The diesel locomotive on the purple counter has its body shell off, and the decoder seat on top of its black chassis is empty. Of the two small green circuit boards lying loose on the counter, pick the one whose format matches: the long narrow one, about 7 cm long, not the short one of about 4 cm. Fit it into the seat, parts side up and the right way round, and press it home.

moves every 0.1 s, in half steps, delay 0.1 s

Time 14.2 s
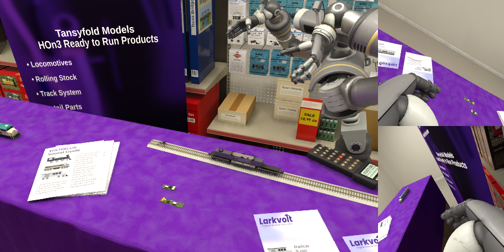C531 R549606613456541421417515554080t513490603i518589604m503590605r489590602l476588586e628644669 L566589472413548509488462592081t513510603i518411604m503411605r489410602l476412586e649588436

hold
Lm500501500
Li498500500m500516499r500509501l500502501
Li496500500m500537488r500536496l502520506
Li496500500m501548468r502554473l505545497
Li497500500m502537463r502546457l506552474
Lm502517472r502523461l504535460
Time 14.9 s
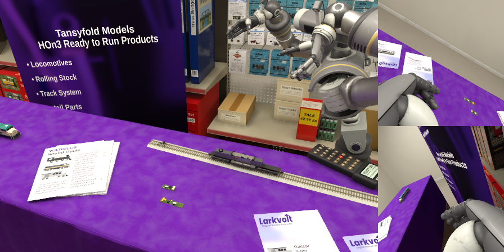C531 R549606613456541421417515554080t513490603i518589604m503590605r489590602l476588586e628644669 L566589472413548509488462592069t513510603i514411604m504446594r489444598l478432591e649588436

hold
R500500500 Lm500502494
Lm500500496r500500498l501500498
L498500499r500500498l500500498
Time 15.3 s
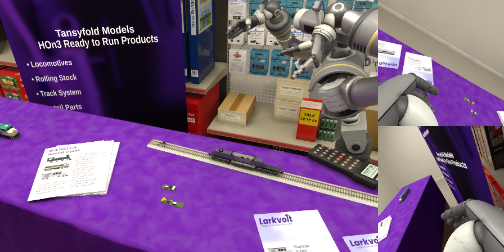C531 R549606613456541421417515554080t513490603i518589604m503590605r489590602l476588586e628645669 L566589472413548509488462592061t513511603i513411604m505463566r491467559l482467552e649588436

L491500499498500499500m500500498
L478500498497502498500
L460500496495504497500r500500499e480478506
L444502496494504494500e473470509
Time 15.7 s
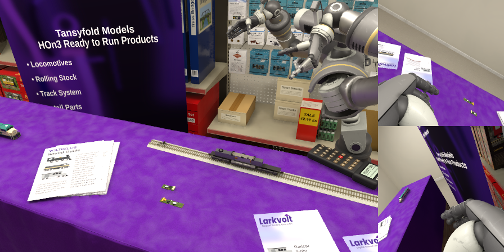C531 R549606613456541421417515554080t513490603i518589604m503590605r489590602l476588586e628644669 L565588472413548509488463592061t513511603i513411604m505463563r491467557l482467551e647587436

L431504493493504493500e464464513
L417510489488504493500r500499499e452462513
L404518483484506492500e444460515
L395528480481508488500e436460520
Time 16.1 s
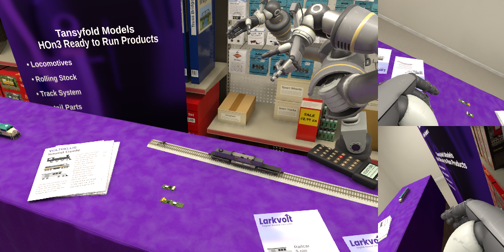C531 R549606613456541421417515554080t513490603i518589604m503590605r489590602l476588586e628644669 L550590470416554508490469595061t513511603i513411604m505464562r491467557l482467550e639580438

L391540475478508486500e428462521
L390552470473508486500e423468523
L391562463472510485500e420472523
L395574457471512482500e417478524
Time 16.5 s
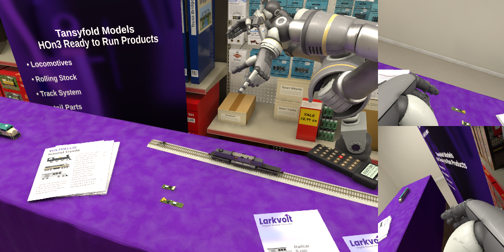C531 R549606613456541421417515554080t513490603i518589604m503590605r489590602l476588586e628645669 L527598465422563503493486599061t513511603i513411604m505464562r491466556l482467550e624572443

L404582450468514480500e417484524
L415588448464514478500e417492524
L427592448464516478500e420498523
L440592449465516476500e425504522
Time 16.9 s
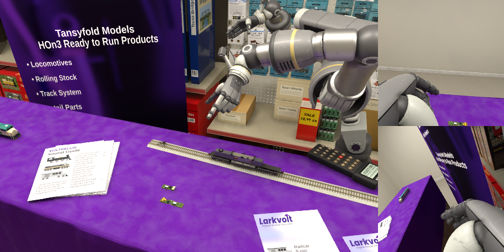C531 R549606613456541421417515554080t513490603i518589604m503590605r489590602l476588586e628644669 L506615455432573494502510599061t513511603i513411604m505464562r491466556l482467550e606568448

L453586450468516476500e433508522
L464580452471516478500e442512518
L473570455475516480500e451512515
L483558463478512482500e459512513
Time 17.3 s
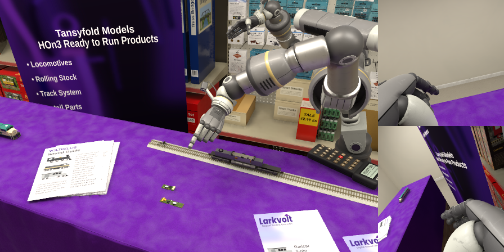C531 R549606613456541421417515554080t513490603i518589604m503590605r489590602l476588586e628645669 L496634444445582483518531593061t513511603i513411604m505464562r491466556l482467550e591570453

L489544472483510485500e468510511
L494532480488506488500e477508507
L497518489494504494500e489504503
hold
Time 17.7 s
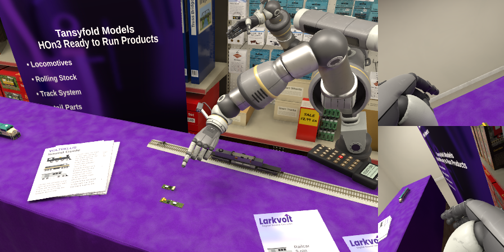C531 R549606613456541421417515554080t513490603i518589604m503590605r489590602l476588586e628644669 L493644437452585477529540587061t513511603i513411604m505464562r491466556l482467550e584572455

L500500500500500500500
hold
hold
L494506494502500497500t500498501i500502501e498510492
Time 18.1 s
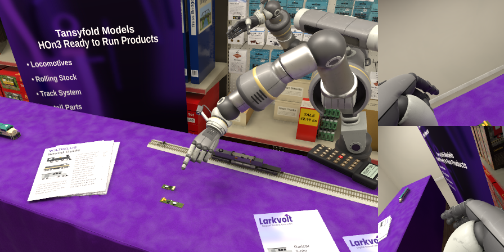C531 R549606613456541421417515554080t513490603i518589604m503590605r489590602l476588586e628644669 L493646436454585476530541586061t513511603i513411604m505464562r491466556l482467550e583572455

L488512488504500493500t500495501i500505501e495520481
L481520481507500488500t500492500i499508500e492528474
L479522477508500484500t500490496i500510495e487526483
L479526477510500480500t500490493i500510490
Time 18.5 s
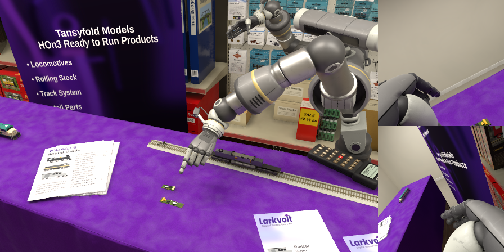C531 R549606613456541421417515554080t513490603i518589604m503590605r489590602l476588586e628644669 L492647435457587478531538587056t513508604i513415605m505464562r491466556l482467550e583576452

L479530480511500479500t500493494i500509487
L479530480511500479500i500509490
L482530480512500477500i501509495
L483532482514500478500t498506491i501510498
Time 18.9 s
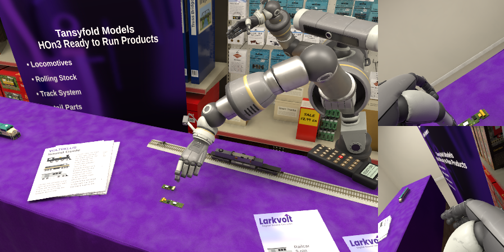C531 R549606613456541421417515554080t513490603i518589604m503590605r489590602l476588586e628645669 L487654430472595485537525590031t515490605i513430593m505464562r491466556l482467550e578581451

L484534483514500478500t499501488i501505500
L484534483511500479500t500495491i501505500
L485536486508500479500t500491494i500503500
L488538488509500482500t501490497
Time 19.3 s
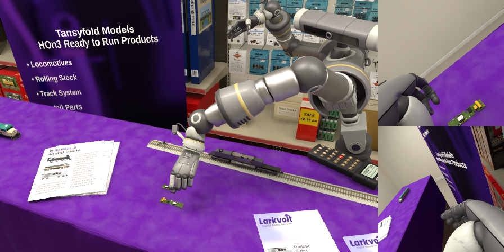C531 R549606613456541421417515554080t513490603i518589604m503590605r489590602l476588586e628645669 L484661426489599495539510591029t513493594i514439591m505464562r491466556l482467550e571588450

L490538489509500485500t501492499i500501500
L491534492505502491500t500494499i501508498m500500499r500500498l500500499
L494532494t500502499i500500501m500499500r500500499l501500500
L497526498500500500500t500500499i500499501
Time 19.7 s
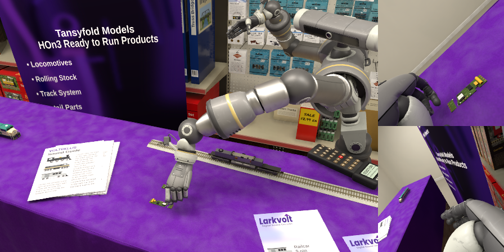C531 R549606613456541421417515554080t513490603i518589604m503590605r489590602l476588586e628645669 L482669424499600500540500592019t514484591i514441591m505464562r491466556l482467550e566596450

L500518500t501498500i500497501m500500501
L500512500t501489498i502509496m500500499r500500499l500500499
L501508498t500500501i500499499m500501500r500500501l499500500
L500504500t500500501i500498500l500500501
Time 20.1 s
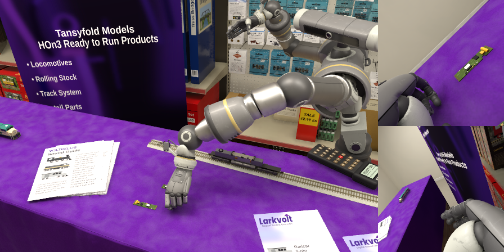C531 R549606613456541421417515554080t513490603i518589604m503590605r489590602l476588586e628645669 L482674424500600500540500592014t514480590i515444591m505463562r492466555l482467550e564598450

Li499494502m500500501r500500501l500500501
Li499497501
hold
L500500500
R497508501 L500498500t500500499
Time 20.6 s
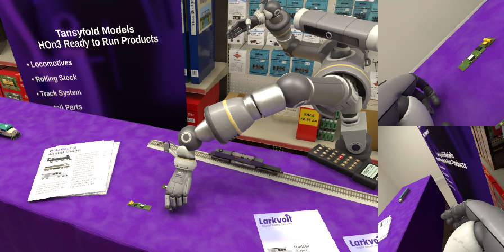C531 R549606613456541421417515554080t513490603i518589604m503590605r489590602l476588586e628645669 L482674424500600500540500592015t514480591i514441591m505463563r492467556l482467550e564598450

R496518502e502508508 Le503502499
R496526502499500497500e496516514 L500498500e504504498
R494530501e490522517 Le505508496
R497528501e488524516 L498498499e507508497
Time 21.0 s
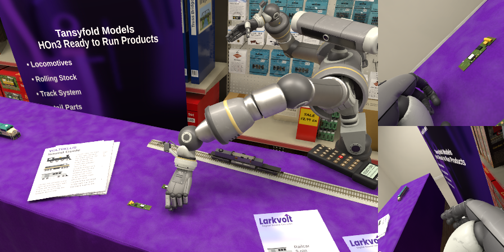C531 R548610613456542420418517554080t513490603i518589604m503590605r489590602l476588586e628647670 L482674424500600500540500591015t514480590i514441591m505463563r492467556l482467550e565599450

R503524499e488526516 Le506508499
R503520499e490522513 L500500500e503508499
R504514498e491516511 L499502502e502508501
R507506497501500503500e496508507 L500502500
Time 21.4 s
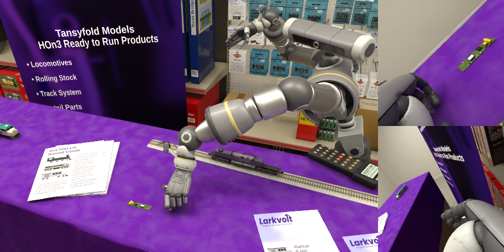C531 R548616613456542420418517554080t513490603i518589604m503590605r489590602l476588586e625652673 L481674424500600500540500591015t514480590i514441591m505463563r492467556l482467550e565601449

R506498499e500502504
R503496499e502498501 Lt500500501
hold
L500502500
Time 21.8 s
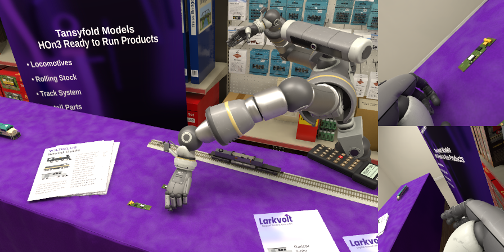C531 R549615613455541421417515554080t513490603i518589604m503590605r489590602l476588586e625653674 L482674424499600500540500592015t514480590i514441591m505463563r492467556l482467550e566601449

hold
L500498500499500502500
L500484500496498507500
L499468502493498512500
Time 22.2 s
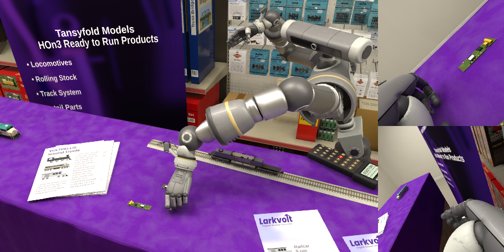C531 R549616613456541421417515554080t513490603i518589604m503590605r489590602l476588586e625653674 L482674424499600500540501592015t514480591i514441591m505463563r492467556l482467550e566601450

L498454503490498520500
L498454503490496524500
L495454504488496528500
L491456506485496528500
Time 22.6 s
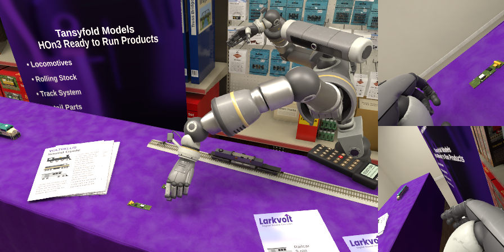C531 R549616613456541421417515554080t513490603i518589604m503590605r489590602l476588586e625653674 L481664424483598492537513592015t514480591i514441592m505463563r492467556l482467550e570595451

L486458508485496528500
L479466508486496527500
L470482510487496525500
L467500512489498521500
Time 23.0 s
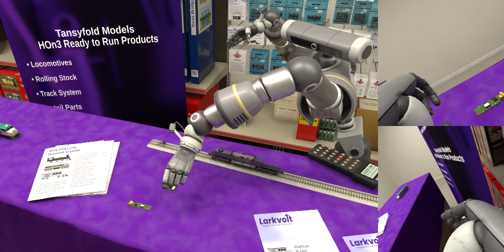C531 R549616613456541421417515554080t513490603i518589604m503590605r489590602l476588586e625653674 L476656425464591481530530591015t514480591i514441592m505463563r492467556l482467550e571589455

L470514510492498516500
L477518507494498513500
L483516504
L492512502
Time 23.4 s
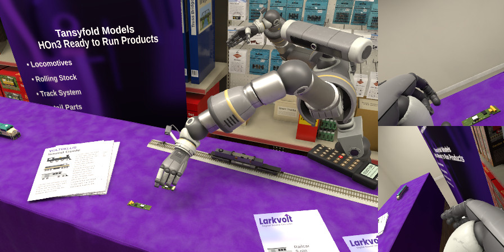C531 R549616613456541421417515554080t513490603i518589604m503590605r489590602l476588586e625653674 L470658427454586476524538589015t514480591i514441592m505463563r492467556l482467550e566592457

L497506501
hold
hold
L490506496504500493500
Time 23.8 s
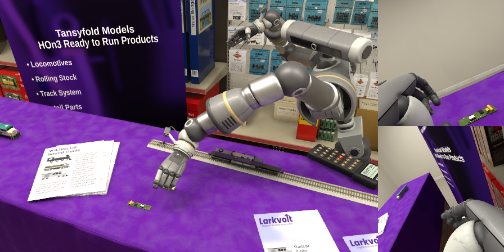C531 R549616613456541421417515554080t513490603i518589604m503590605r489590602l476588586e625653674 L470659427454586476524538589015t514480591i514441592m505463563r492467556l482467550e565593457

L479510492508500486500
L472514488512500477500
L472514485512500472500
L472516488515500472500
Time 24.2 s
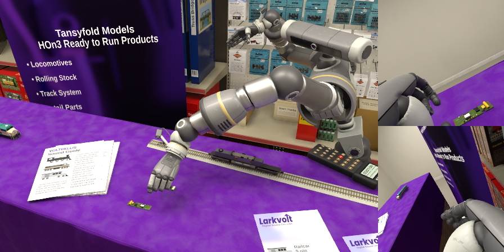C531 R549616613456541421417515554080t513490603i518589604m503590605r489590602l476588586e625653674 L466662426466592481528529591015t514480591i514441592m505463563r492467556l482467550e561596458

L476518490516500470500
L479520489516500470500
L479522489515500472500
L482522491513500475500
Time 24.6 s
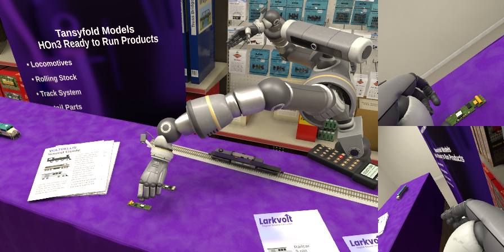C531 R549616613456541421417515554080t513490603i518589604m503590605r489590602l476588586e625653674 L461666424486599493532511594015t514480591i514441592m505463563r492467556l482467550e553605460

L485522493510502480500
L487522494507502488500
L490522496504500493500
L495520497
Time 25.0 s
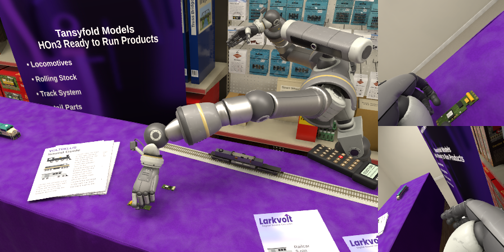C531 R549616613456541421417515554080t513490603i518589604m503590605r489590602l476588586e625653674 L458671422499600500534500594015t514480591i514441592m505463563r492467556l482467550e544617464

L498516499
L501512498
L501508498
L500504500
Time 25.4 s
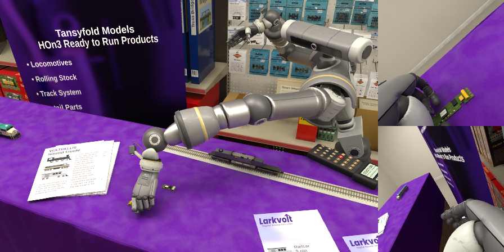C531 R549616613456541421417515554080t513490603i518589604m503590605r489590602l476588586e625653674 L458674422500600500533500594015t514480591i514441591m505463563r492467556l482467550e543620466

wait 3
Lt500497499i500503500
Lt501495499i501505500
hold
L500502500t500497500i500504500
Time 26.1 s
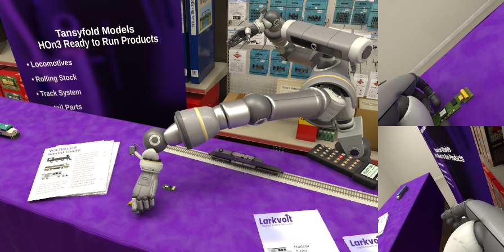C531 R549616613456541421417515554080t513490603i518589604m503590605r489590602l476588586e625653674 L458674422500600500533500594012t514478590i514443591m505463563r492467556l482467550e543620466

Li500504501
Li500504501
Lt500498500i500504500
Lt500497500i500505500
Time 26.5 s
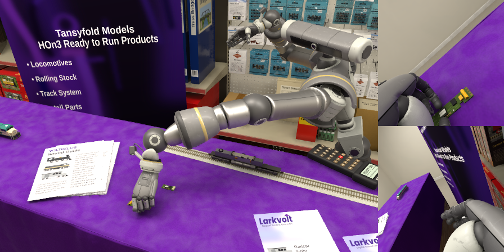C531 R549616613456541421417515554080t513490603i518589604m503590605r489590602l476588586e625653674 L458674422500600500533500594007t514475590i515448591m505463563r492467556l482467550e543620465

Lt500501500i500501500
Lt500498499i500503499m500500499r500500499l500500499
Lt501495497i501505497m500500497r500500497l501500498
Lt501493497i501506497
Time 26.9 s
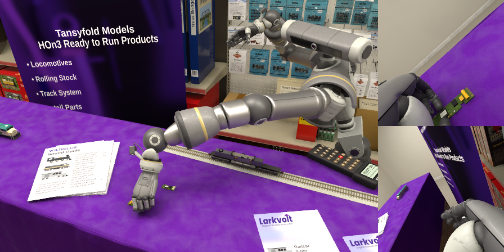C531 R549616613456541421417515554080t513490603i518589604m503590605r489590602l476588586e625653674 L458674422500600500533500594006t514475591i515450591m505463563r492467556l482467550e543620465

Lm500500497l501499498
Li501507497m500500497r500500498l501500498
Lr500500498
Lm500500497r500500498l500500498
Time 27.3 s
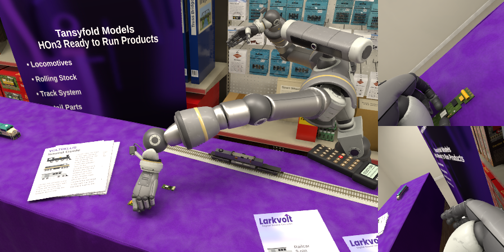C531 R549616613456541421417515554080t513490603i518589604m503590605r489590602l476588586e625653674 L458674422500600500533500594006t514475590i515450591m505463558r492467553l483467547e543620465

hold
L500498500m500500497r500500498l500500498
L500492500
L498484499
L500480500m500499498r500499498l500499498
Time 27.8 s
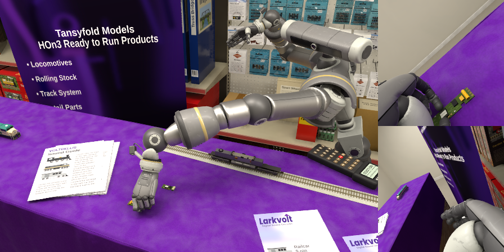C531 R549616613456541421417515554080t513490603i518589604m503590605r489590602l476588586e625653674 L458674422500600500533500594006t515475591i515450592m505463555r492467550l482467545e543620465

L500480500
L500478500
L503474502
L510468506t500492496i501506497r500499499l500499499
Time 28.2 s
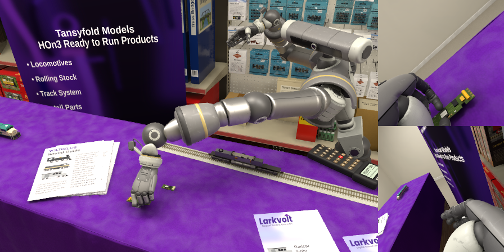C531 R549616613456541421417515554080t513490603i518589604m503590605r489590602l476588586e625653674 L458669422500600500533500594006t515475591i515450592m505462553r492466548l482466543e543619466

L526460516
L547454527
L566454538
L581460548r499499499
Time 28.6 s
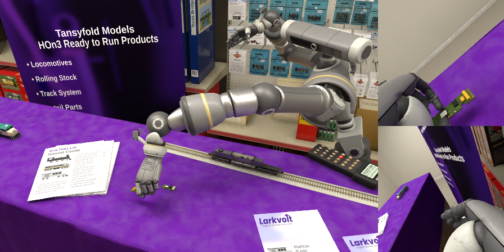C531 R548616613456541420417515554080t513490603i518589604m503590605r489590602l476588586e625653674 L463661426499600500534500594006t514475591i515450592m505462553r492465547l482465543e550608462

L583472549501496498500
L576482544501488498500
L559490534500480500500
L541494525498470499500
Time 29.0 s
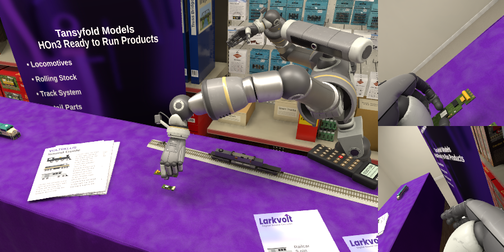C531 R549616613456541420417515554080t513490603i518589604m503590605r489590602l476588586e625653674 L480655435499600500530500595006t514475591i515450592m505462553r491464547l482465542e566594455

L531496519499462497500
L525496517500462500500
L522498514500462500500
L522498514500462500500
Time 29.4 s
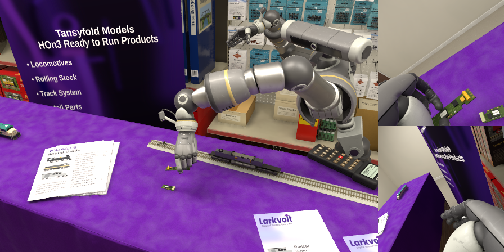C531 R548616613456541421417516554080t513490603i518589604m503590605r489590602l476588586e625653674 L488654439499600499505501600006t514475591i515450592m505462553r491464547l482465542e567589459

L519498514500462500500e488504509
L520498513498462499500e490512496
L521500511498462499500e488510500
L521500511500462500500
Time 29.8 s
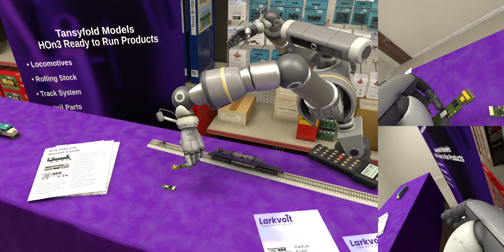C531 R549616613456541421417516554080t513490603i518589604m503590605r489590602l476588586e625653674 L493653442500600498477502597006t514475591i515450592m505462553r491464547l482465542e564590460

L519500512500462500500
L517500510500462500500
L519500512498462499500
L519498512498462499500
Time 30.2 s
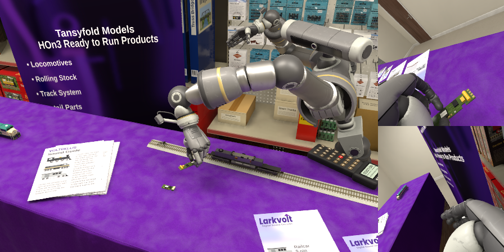C531 R548616613456541421417516554080t513490603i518589604m503590605r489590602l476588586e625653674 L497653445500600498450502587006t514475591i515450592m505462553r491464547l482465542e562590463

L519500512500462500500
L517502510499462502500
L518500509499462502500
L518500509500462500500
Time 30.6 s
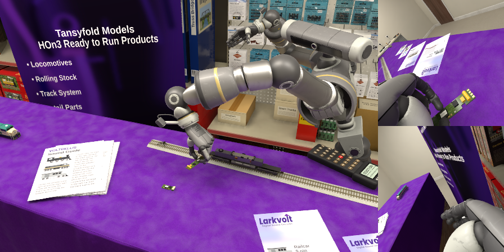C531 R549616613456541421417515554080t513490603i518589604m503590605r489590602l476588586e625653674 L501653447500600497428502569006t514475591i515450592m505462553r491464547l482465542e560591464

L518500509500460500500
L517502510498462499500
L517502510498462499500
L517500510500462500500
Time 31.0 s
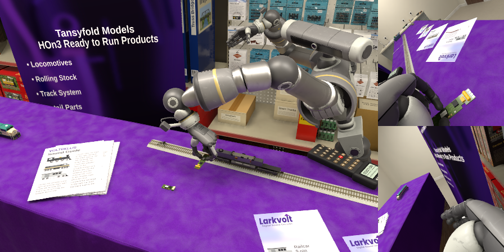C531 R549616613456541421417515554080t513490603i518589604m503590605r489590602l476588586e625653674 L505653449501600496411503546006t514475591i515450592m505462553r491464547l482465542e559592465

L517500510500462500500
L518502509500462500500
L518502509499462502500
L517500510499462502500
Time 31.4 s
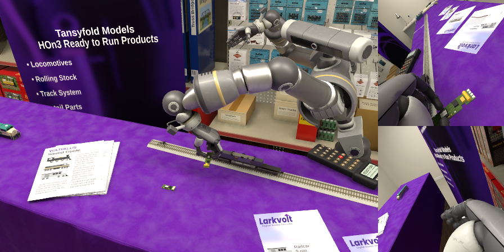C531 R549616613456541421417515554080t513490603i518589604m503590605r489590602l476588586e625653674 L508653451502600496402503519006t514475591i515450592m505462553r491464547l482465542e559592464

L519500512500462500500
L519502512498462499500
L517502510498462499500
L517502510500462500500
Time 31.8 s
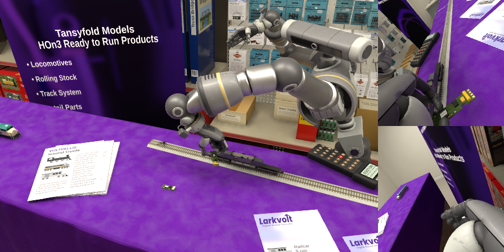C531 R549616613456541421417515554080t513490603i518589604m503590605r489590602l476588586e625653674 L512654454503600496400502490006t514475591i515450592m505462553r491464547l482465542e561592461

L520502510500462500500
L520502510500462500500
L519502512499462502500
L519504512499462502500
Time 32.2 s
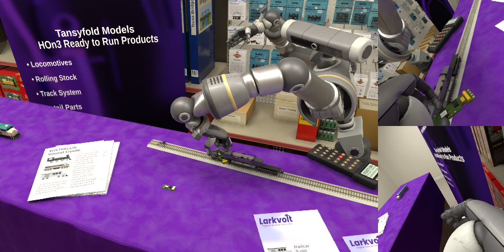C531 R549616613456541421417515554080t513490603i518589604m503590605r489590602l476588586e625653674 L516654456504600496407502463006t514475591i515450592m505462553r491464547l482465542e565591459

L521502511500462500500
L521502511500462500500e528484493
L522504514500462500500
L522504514498462499500
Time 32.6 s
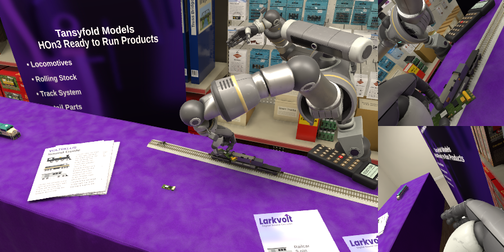C531 R549616613456541421417515554080t513490603i518589604m503590605r489590602l476588586e625653674 L521655458504600497422501438006t514475591i515450592m505462553r491464547l482465542e571588456

L523504512498462499500
L523504512499464502500e541492479
L522504514499468502500e544498475
L521506511500474500500e539500479
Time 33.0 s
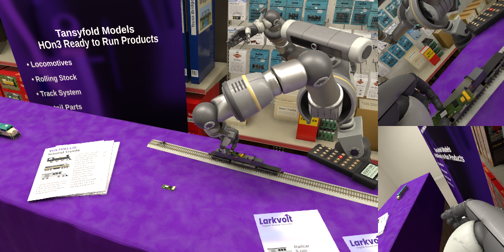C531 R549616613456541420417515554080t513490603i518589604m503590605r489590602l476588586e625653674 L526656461505600497442501419006t514475591i515450592m505462553r491464547l482465542e579585454

L522506514500480500500e536502480
L526506516500488500500e533502480
L525506513
L518506509
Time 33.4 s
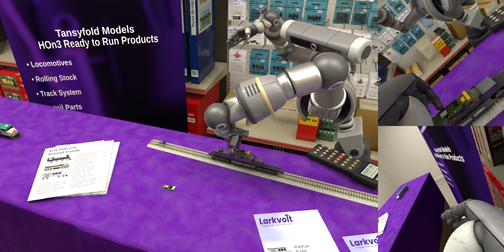C531 R549616613456541421417515554080t513490603i518589604m503590605r489590602l476588586e625653674 L531657464505600498455500411006t514475591i515450592m505462553r491464547l482465542e587585449

L507504507
hold
hold
hold
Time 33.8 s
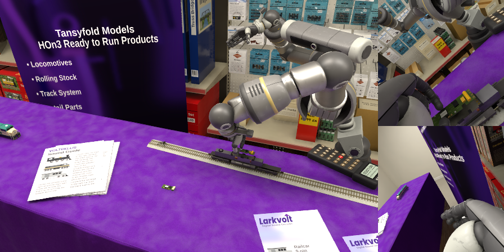C531 R549616613456541421417516554080t513490603i518589604m503590605r489590602l476588586e625653674 L533658466505600498455500411006t514475591i515450592m505462553r491464547l482465542e588585449

hold
L500506500499500497500
L500512500500500496500
L498514499500500496500
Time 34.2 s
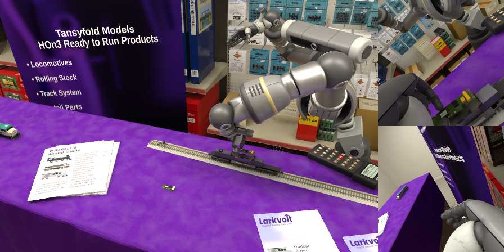C531 R549616613456541421417515554080t513490603i518589604m503590605r489590602l476588586e625653674 L533658466506600498455500411006t514475591i515450592m505462553r491464547l482465542e588585449

L498512499502500497500
L500508500501500498500
L500506500
hold
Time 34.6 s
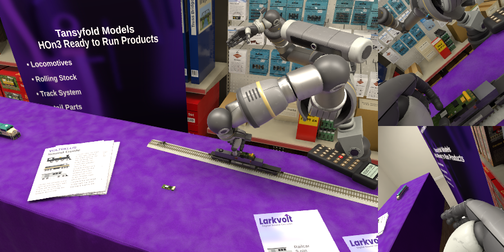C531 R549616613456541421417515554080t513490603i518589604m503590605r489590602l476588586e625653674 L533661466508600498455502411006t514475591i515450592m505462553r491464547l482465542e586586448

hold
Lt501493497
hold
hold
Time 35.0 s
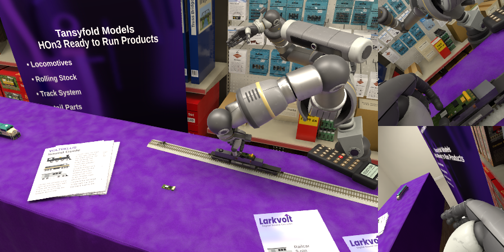C531 R549616613456541421417515554080t513490603i518589604m503590605r489590602l476588586e625653674 L533661466508600498455502411006t514475591i515450592m505462553r491464547l482465542e586586448

L500502500
L499504502
L499506502498500499500
L500504500
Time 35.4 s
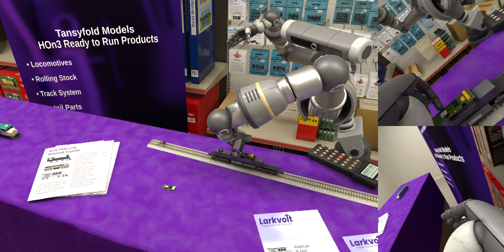C531 R549616613456541421417515554080t513490603i518589604m503590605r489590602l476588586e625653674 L533662466508600498455502411006t515475591i515450592m505462553r491464547l482465542e586586448

hold
L503502499
L502502501
hold
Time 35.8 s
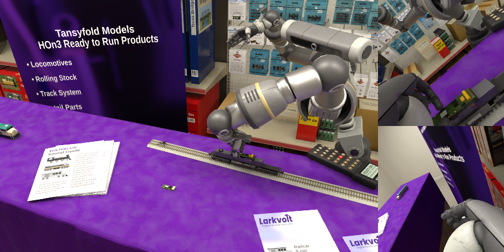C531 R549616613456541421417515554080t513490603i518589604m503590605r489590602l476588586e625653674 L533662466509600497455502411006t514475591i515450592m505462553r491464547l482465542e586586448

L497500501
hold
L498502499
hold
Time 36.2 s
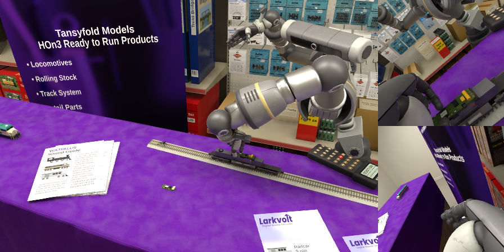C531 R549616613456541421417515554080t513490603i518589604m503590605r489590602l476588586e625653674 L533662466509600497455502411006t515475591i515450592m505462553r491464547l482465542e585587448

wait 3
L500500500
L500498500500502500500
hold
L502500501
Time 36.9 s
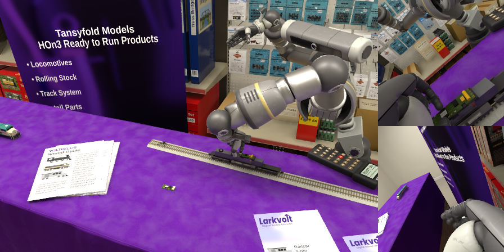C531 R549616613456541421417515554080t513490603i518589604m503590605r489590602l476588586e625653674 L533662466509600497454502411006t515475591i515450592m505462553r491464547l482465542e585587448

hold
L500500500
hold
L498502499
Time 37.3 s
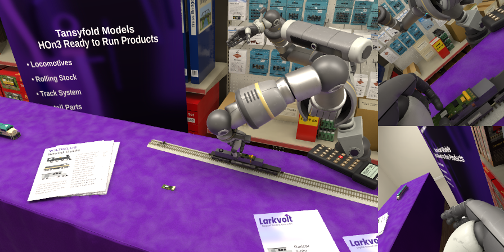C531 R549616613456541421417515554080t513490603i518589604m503590605r489590602l476588586e625653674 L533662466509600497454502411006t515475591i515450592m505462553r491464547l482465542e585587448

hold
L501500498
hold
L500500500
hold
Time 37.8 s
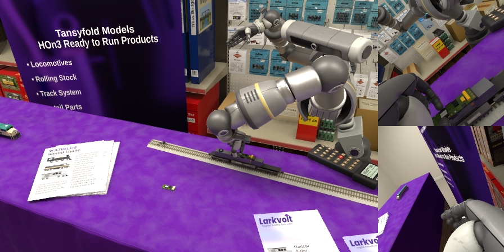C531 R549616613456541421417515554080t513490603i518589604m503590605r489590602l476588586e625653674 L533662466509600497454502411006t514475591i515450592m505462553r491464547l482465542e585587448

hold
Lt501496499i501503499
Lt501500500i500501500
Lt500501500i500499500
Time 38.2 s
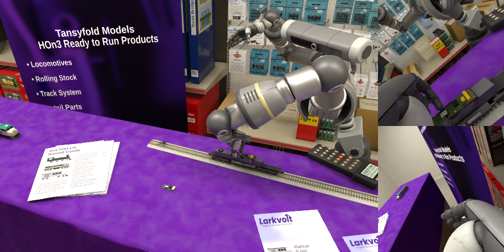C531 R549616613456541421417515554080t513490603i518589604m503590605r489590602l476588586e625653674 L533662466509600497454502411006t515475591i515450592m505462553r491464547l482465542e585587448

hold
Lt500502500i500498500
Lt499503500i499495500m500501503r500500502l500501503
Lt499502500m500501506r500501503
Lm500502506r500502506l501502505
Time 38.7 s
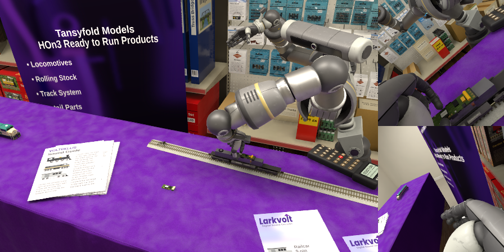C531 R549616613456541421417515554080t513490603i518589604m503590605r489590602l476588586e625653674 L533662466509600497454502411009t515477591i515447592m505463553r491464547l482465543e585587448

Lt500499500m500500505r500500504l501501503
L500496500m500500504r500500502
L500488500r500500502l500500501
L502480501r500500502l500500501
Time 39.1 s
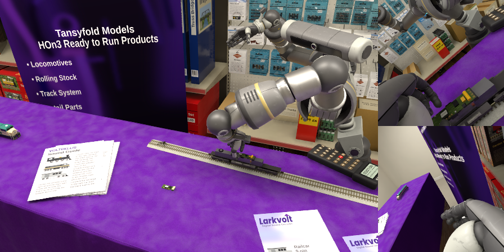C531 R549616613456541421417515554080t513490603i518589604m503590605r489590602l476588586e625653674 L533662466509600497454502411011t514477591i514444592m505464560r491466552l482467547e585587448

L506474499502500504500m500500501
L509474496504498509500r500500502l500500501e535496489
L513480494504496512500l500500501e545502481
L515488491503496511500l500500501e540506480
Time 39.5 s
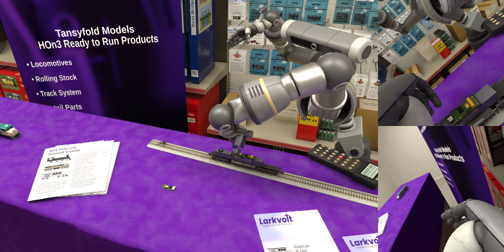C531 R549616613456541421417515554080t513490603i518589604m503590605r489590602l476588586e625653674 L534657465505600499455501411010t514477591i514444592m505464562r491465554l482467548e589585448

L511496493l501500501e527506486
hold
L500500500500500500500
hold
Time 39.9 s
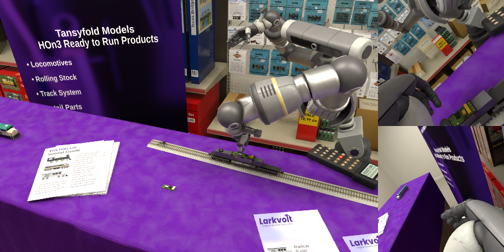C531 R549616613456541421417515554080t513490603i518589604m503590605r489590602l476588586e625653674 L536656464500600500456500410010t514476591i514444592m505464562r491466555l482467550e595586445

hold
Lt503499501i500497501m500500501
Lt521489502i499486507m499498515r500502505l500500501
Lt536473496i502458504m498477538r499493529l500501511
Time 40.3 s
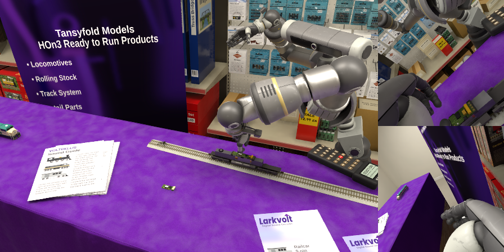C531 R549616613456541421417515554080t513490603i518589604m503590605r489590602l476588586e625653674 L536656464500600500456500410010t515476591i514444592m505464562r491466555l482467550e595586445

Lt538459484i507444492m498433538r495458545l494483534
Lt521451473m499415514r494420528l484448532
Lt497456472i507477487m500427486r495419500l483431510
Lt491473482i503492493r498447481l486446492
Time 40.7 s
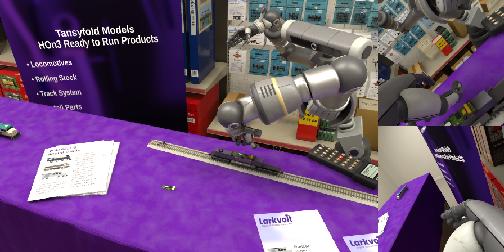C531 R549616613456541421417515554080t513490603i518589604m503590605r489590602l476588586e625653674 L536656464500600500456500410028t557440580i519390591m503408607r488431601l478454582e595586445

Lt491489493i501500500m500489490l495476488
Lt497506505i495518514m500516511r500502502l499496497
Lt495519511i492545523m500558517r502541518l502515509
Lt486531511i493567518m501584492r505577502l511550508
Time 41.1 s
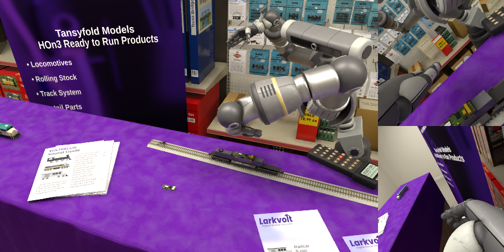C531 R549616613456541421417515554080t513490603i518589604m503590605r489590602l476588586e625653674 L536656464500600500456500410023t549414563i522384586m503373587r485379583l464401575e595586445

Lt476538502i497557507m502570466r506578470l515563486
Lt475533496i500534499m502537459r504548455l513550466
Lt483522496
Lt491510497i500504499l504504485
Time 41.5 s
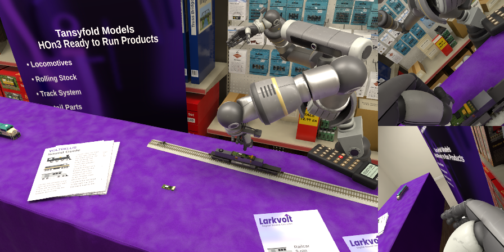C531 R549616613456541421417515554080t513490603i518589604m503590605r489590602l476588586e625653674 L536656464500600500456500410000t528452572i514453606m505461571r491465569l478464568e595586445

Lt496504498i500504499m500501497r500500496l501500495
L500504500t498502498i501504499
L500510500
L500514500
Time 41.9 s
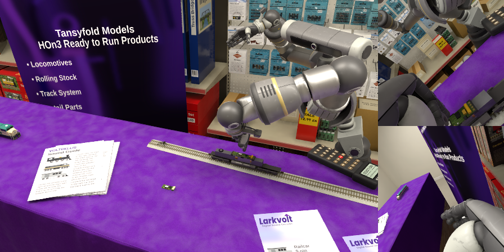C531 R549616613456541421417515554080t513490603i518589604m503590605r489590602l476588586e625653674 L536656464500600500456500410000t518462568i514458605m505464563r492466556l481468551e595586445

L500514500
L500512500
L500512500
L500510500
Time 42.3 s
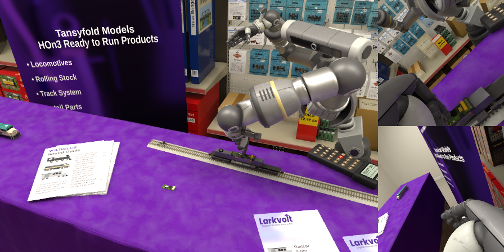C531 R549616613456541421417515554080t513490603i518589604m503590605r489590602l476588586e625653674 L536659464500600500456500410000t518463568i515459605m505464562r492466555l481468551e594587444

L501514498
L499516497i499499500
L499518497
hold
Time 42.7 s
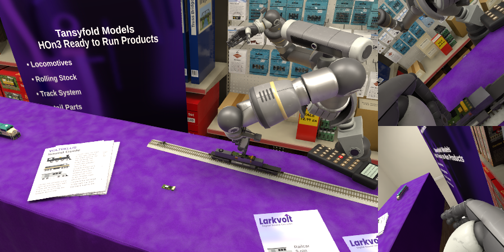C531 R549616613456541420417515554080t513490603i518589604m503590605r489590602l476588586e625653674 L536659465500600500456500410000t518463568i515461604m505464562r492466555l481468551e594588444

L499518494i499497501
L497514493
L497508493
L498502496i499496501
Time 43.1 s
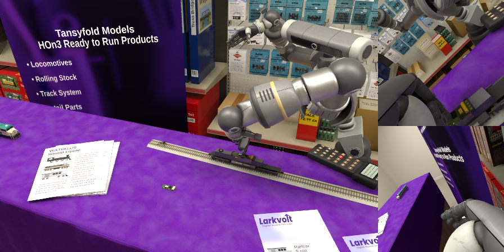C531 R549616613456541420417516554080t513490603i518589604m503590605r489590602l476588586e625653674 L536659465500600500456500410000t518463568i515462604m505464562r492466555l481468551e594588444

L498494496i499497501
L499488497i499497501
L500480500i500500501
L502482501i500502500
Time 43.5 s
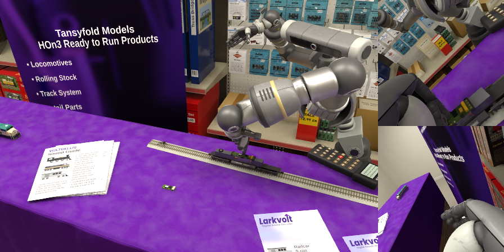C531 R549616613456541421417515554080t513490603i518589604m503590605r489590602l476588586e625653674 L536658464500600500456500410000t518463568i514458605m505464562r492466555l481468551e595587444

hold
hold
hold
hold
L498480499497500505500
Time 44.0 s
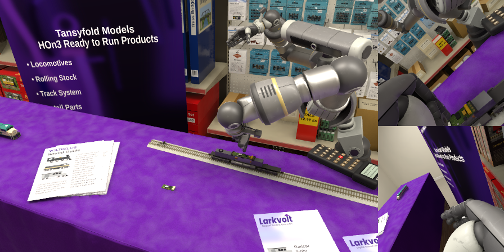C531 R549616613456541421417515554080t513490603i518589604m503590605r489590602l476588586e625653674 L536656464500600500456500410000t518463568i514460604m505464562r492466555l481468551e595586445

L496462500493500512500e526492500
L496452500487500520500e540498492
L495454497486502527500e547502489
L491460495484502530500e547504489
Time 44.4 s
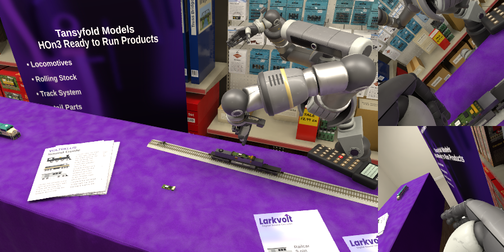C531 R549616613456541421417515554080t513490603i518589604m503590605r489590602l476588586e625653674 L535648464489599493457489410000t518463568i514460604m505464562r492466555l481468551e600585444

L490464494484500530500e542510488
L486466492484500530500e536514487
L484470492485500528500e528516485
L484474492487500525500e520520482
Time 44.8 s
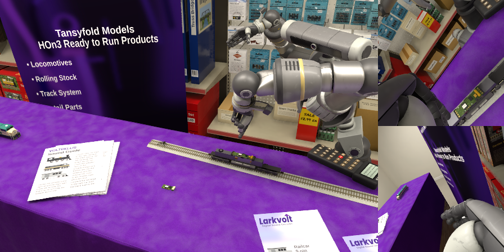C531 R549616613456541421417515554080t513490603i518589604m503590605r489590602l476588586e625653674 L532640462468593482461470413000t518463568i514460604m505464562r492466555l481468551e610587442

L485478491488500519500e510522483
L484484492492500514500e504520486
L487488494494500510500e499516490
L493492496
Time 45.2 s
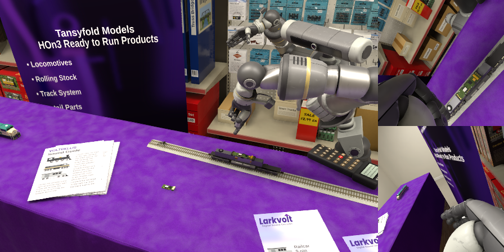C531 R548616613456541421417516554080t513490603i518589604m503590605r489590602l476588586e625653674 L528635460456586475466458416000t518463568i514460604m505464562r492466555l481468551e612591438

hold
hold
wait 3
Lt500500506i499492502m500500503r500500501
Lt498507525i499476504m499498518r500501511l500501504
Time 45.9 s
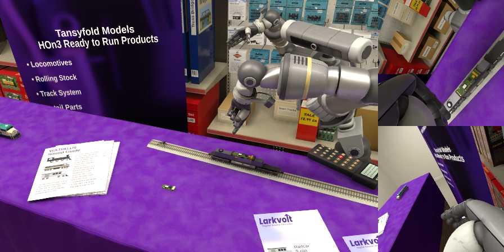C531 R549616613456541421417515554080t513490603i518589604m503590605r489590602l476588586e625653674 L527635459454585475466457416000t518463568i514460604m505464562r492466555l481468551e612592438

Lt496527536i501461502m499481536r499494532l500499522
Lt496543530i502463499m499453539r498463545l497479539
Lt497540514i502473496m499454526r497448536l494449533
Lt498526500i502485496m499467508r499454516l494449516
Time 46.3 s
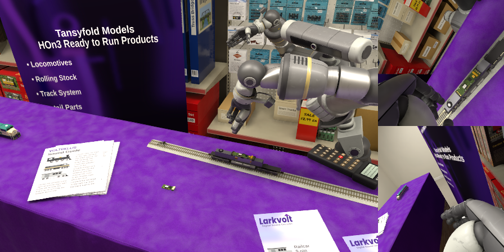C531 R549616613456541421417515554080t513490603i518589604m503590605r489590602l476588586e625653674 L527635459455585475466457416034t514484603i515425608m504448597r491461586l481467572e612592438

Lt499511498i502493498m500483500r500474502l498467499
Li502496499r500487498l501488495
Lr500493499l501493496
hold
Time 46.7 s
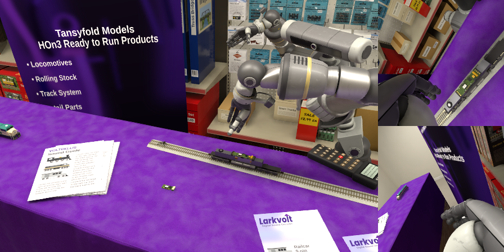C531 R549616613456541421417515554080t513490603i518589604m503590605r489590602l476588586e625653674 L527635459455585475466457416081t512509603i517413605m503413606r489415603l476419589e612592438

hold
hold
hold
hold
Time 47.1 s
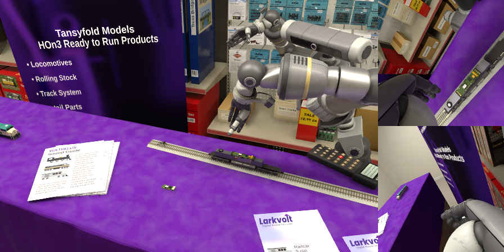C531 R549616613456541421417515554080t513490603i518589604m503590605r489590602l476588586e625653674 L527635459455585475466457416081t512510603i517411604m504411606r489410602l477415587e612592438

hold
hold
hold
hold
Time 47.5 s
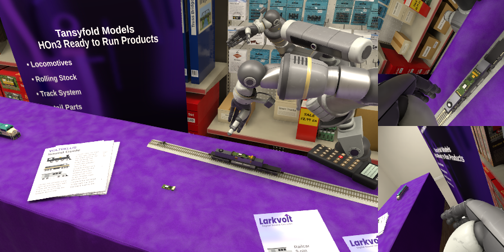C531 R549616613456541421417515554080t513490603i518589604m503590605r489590602l476588586e625653674 L527635459455585475466457416081t512510603i517411604m504411606r489410602l477415587e612592438

done
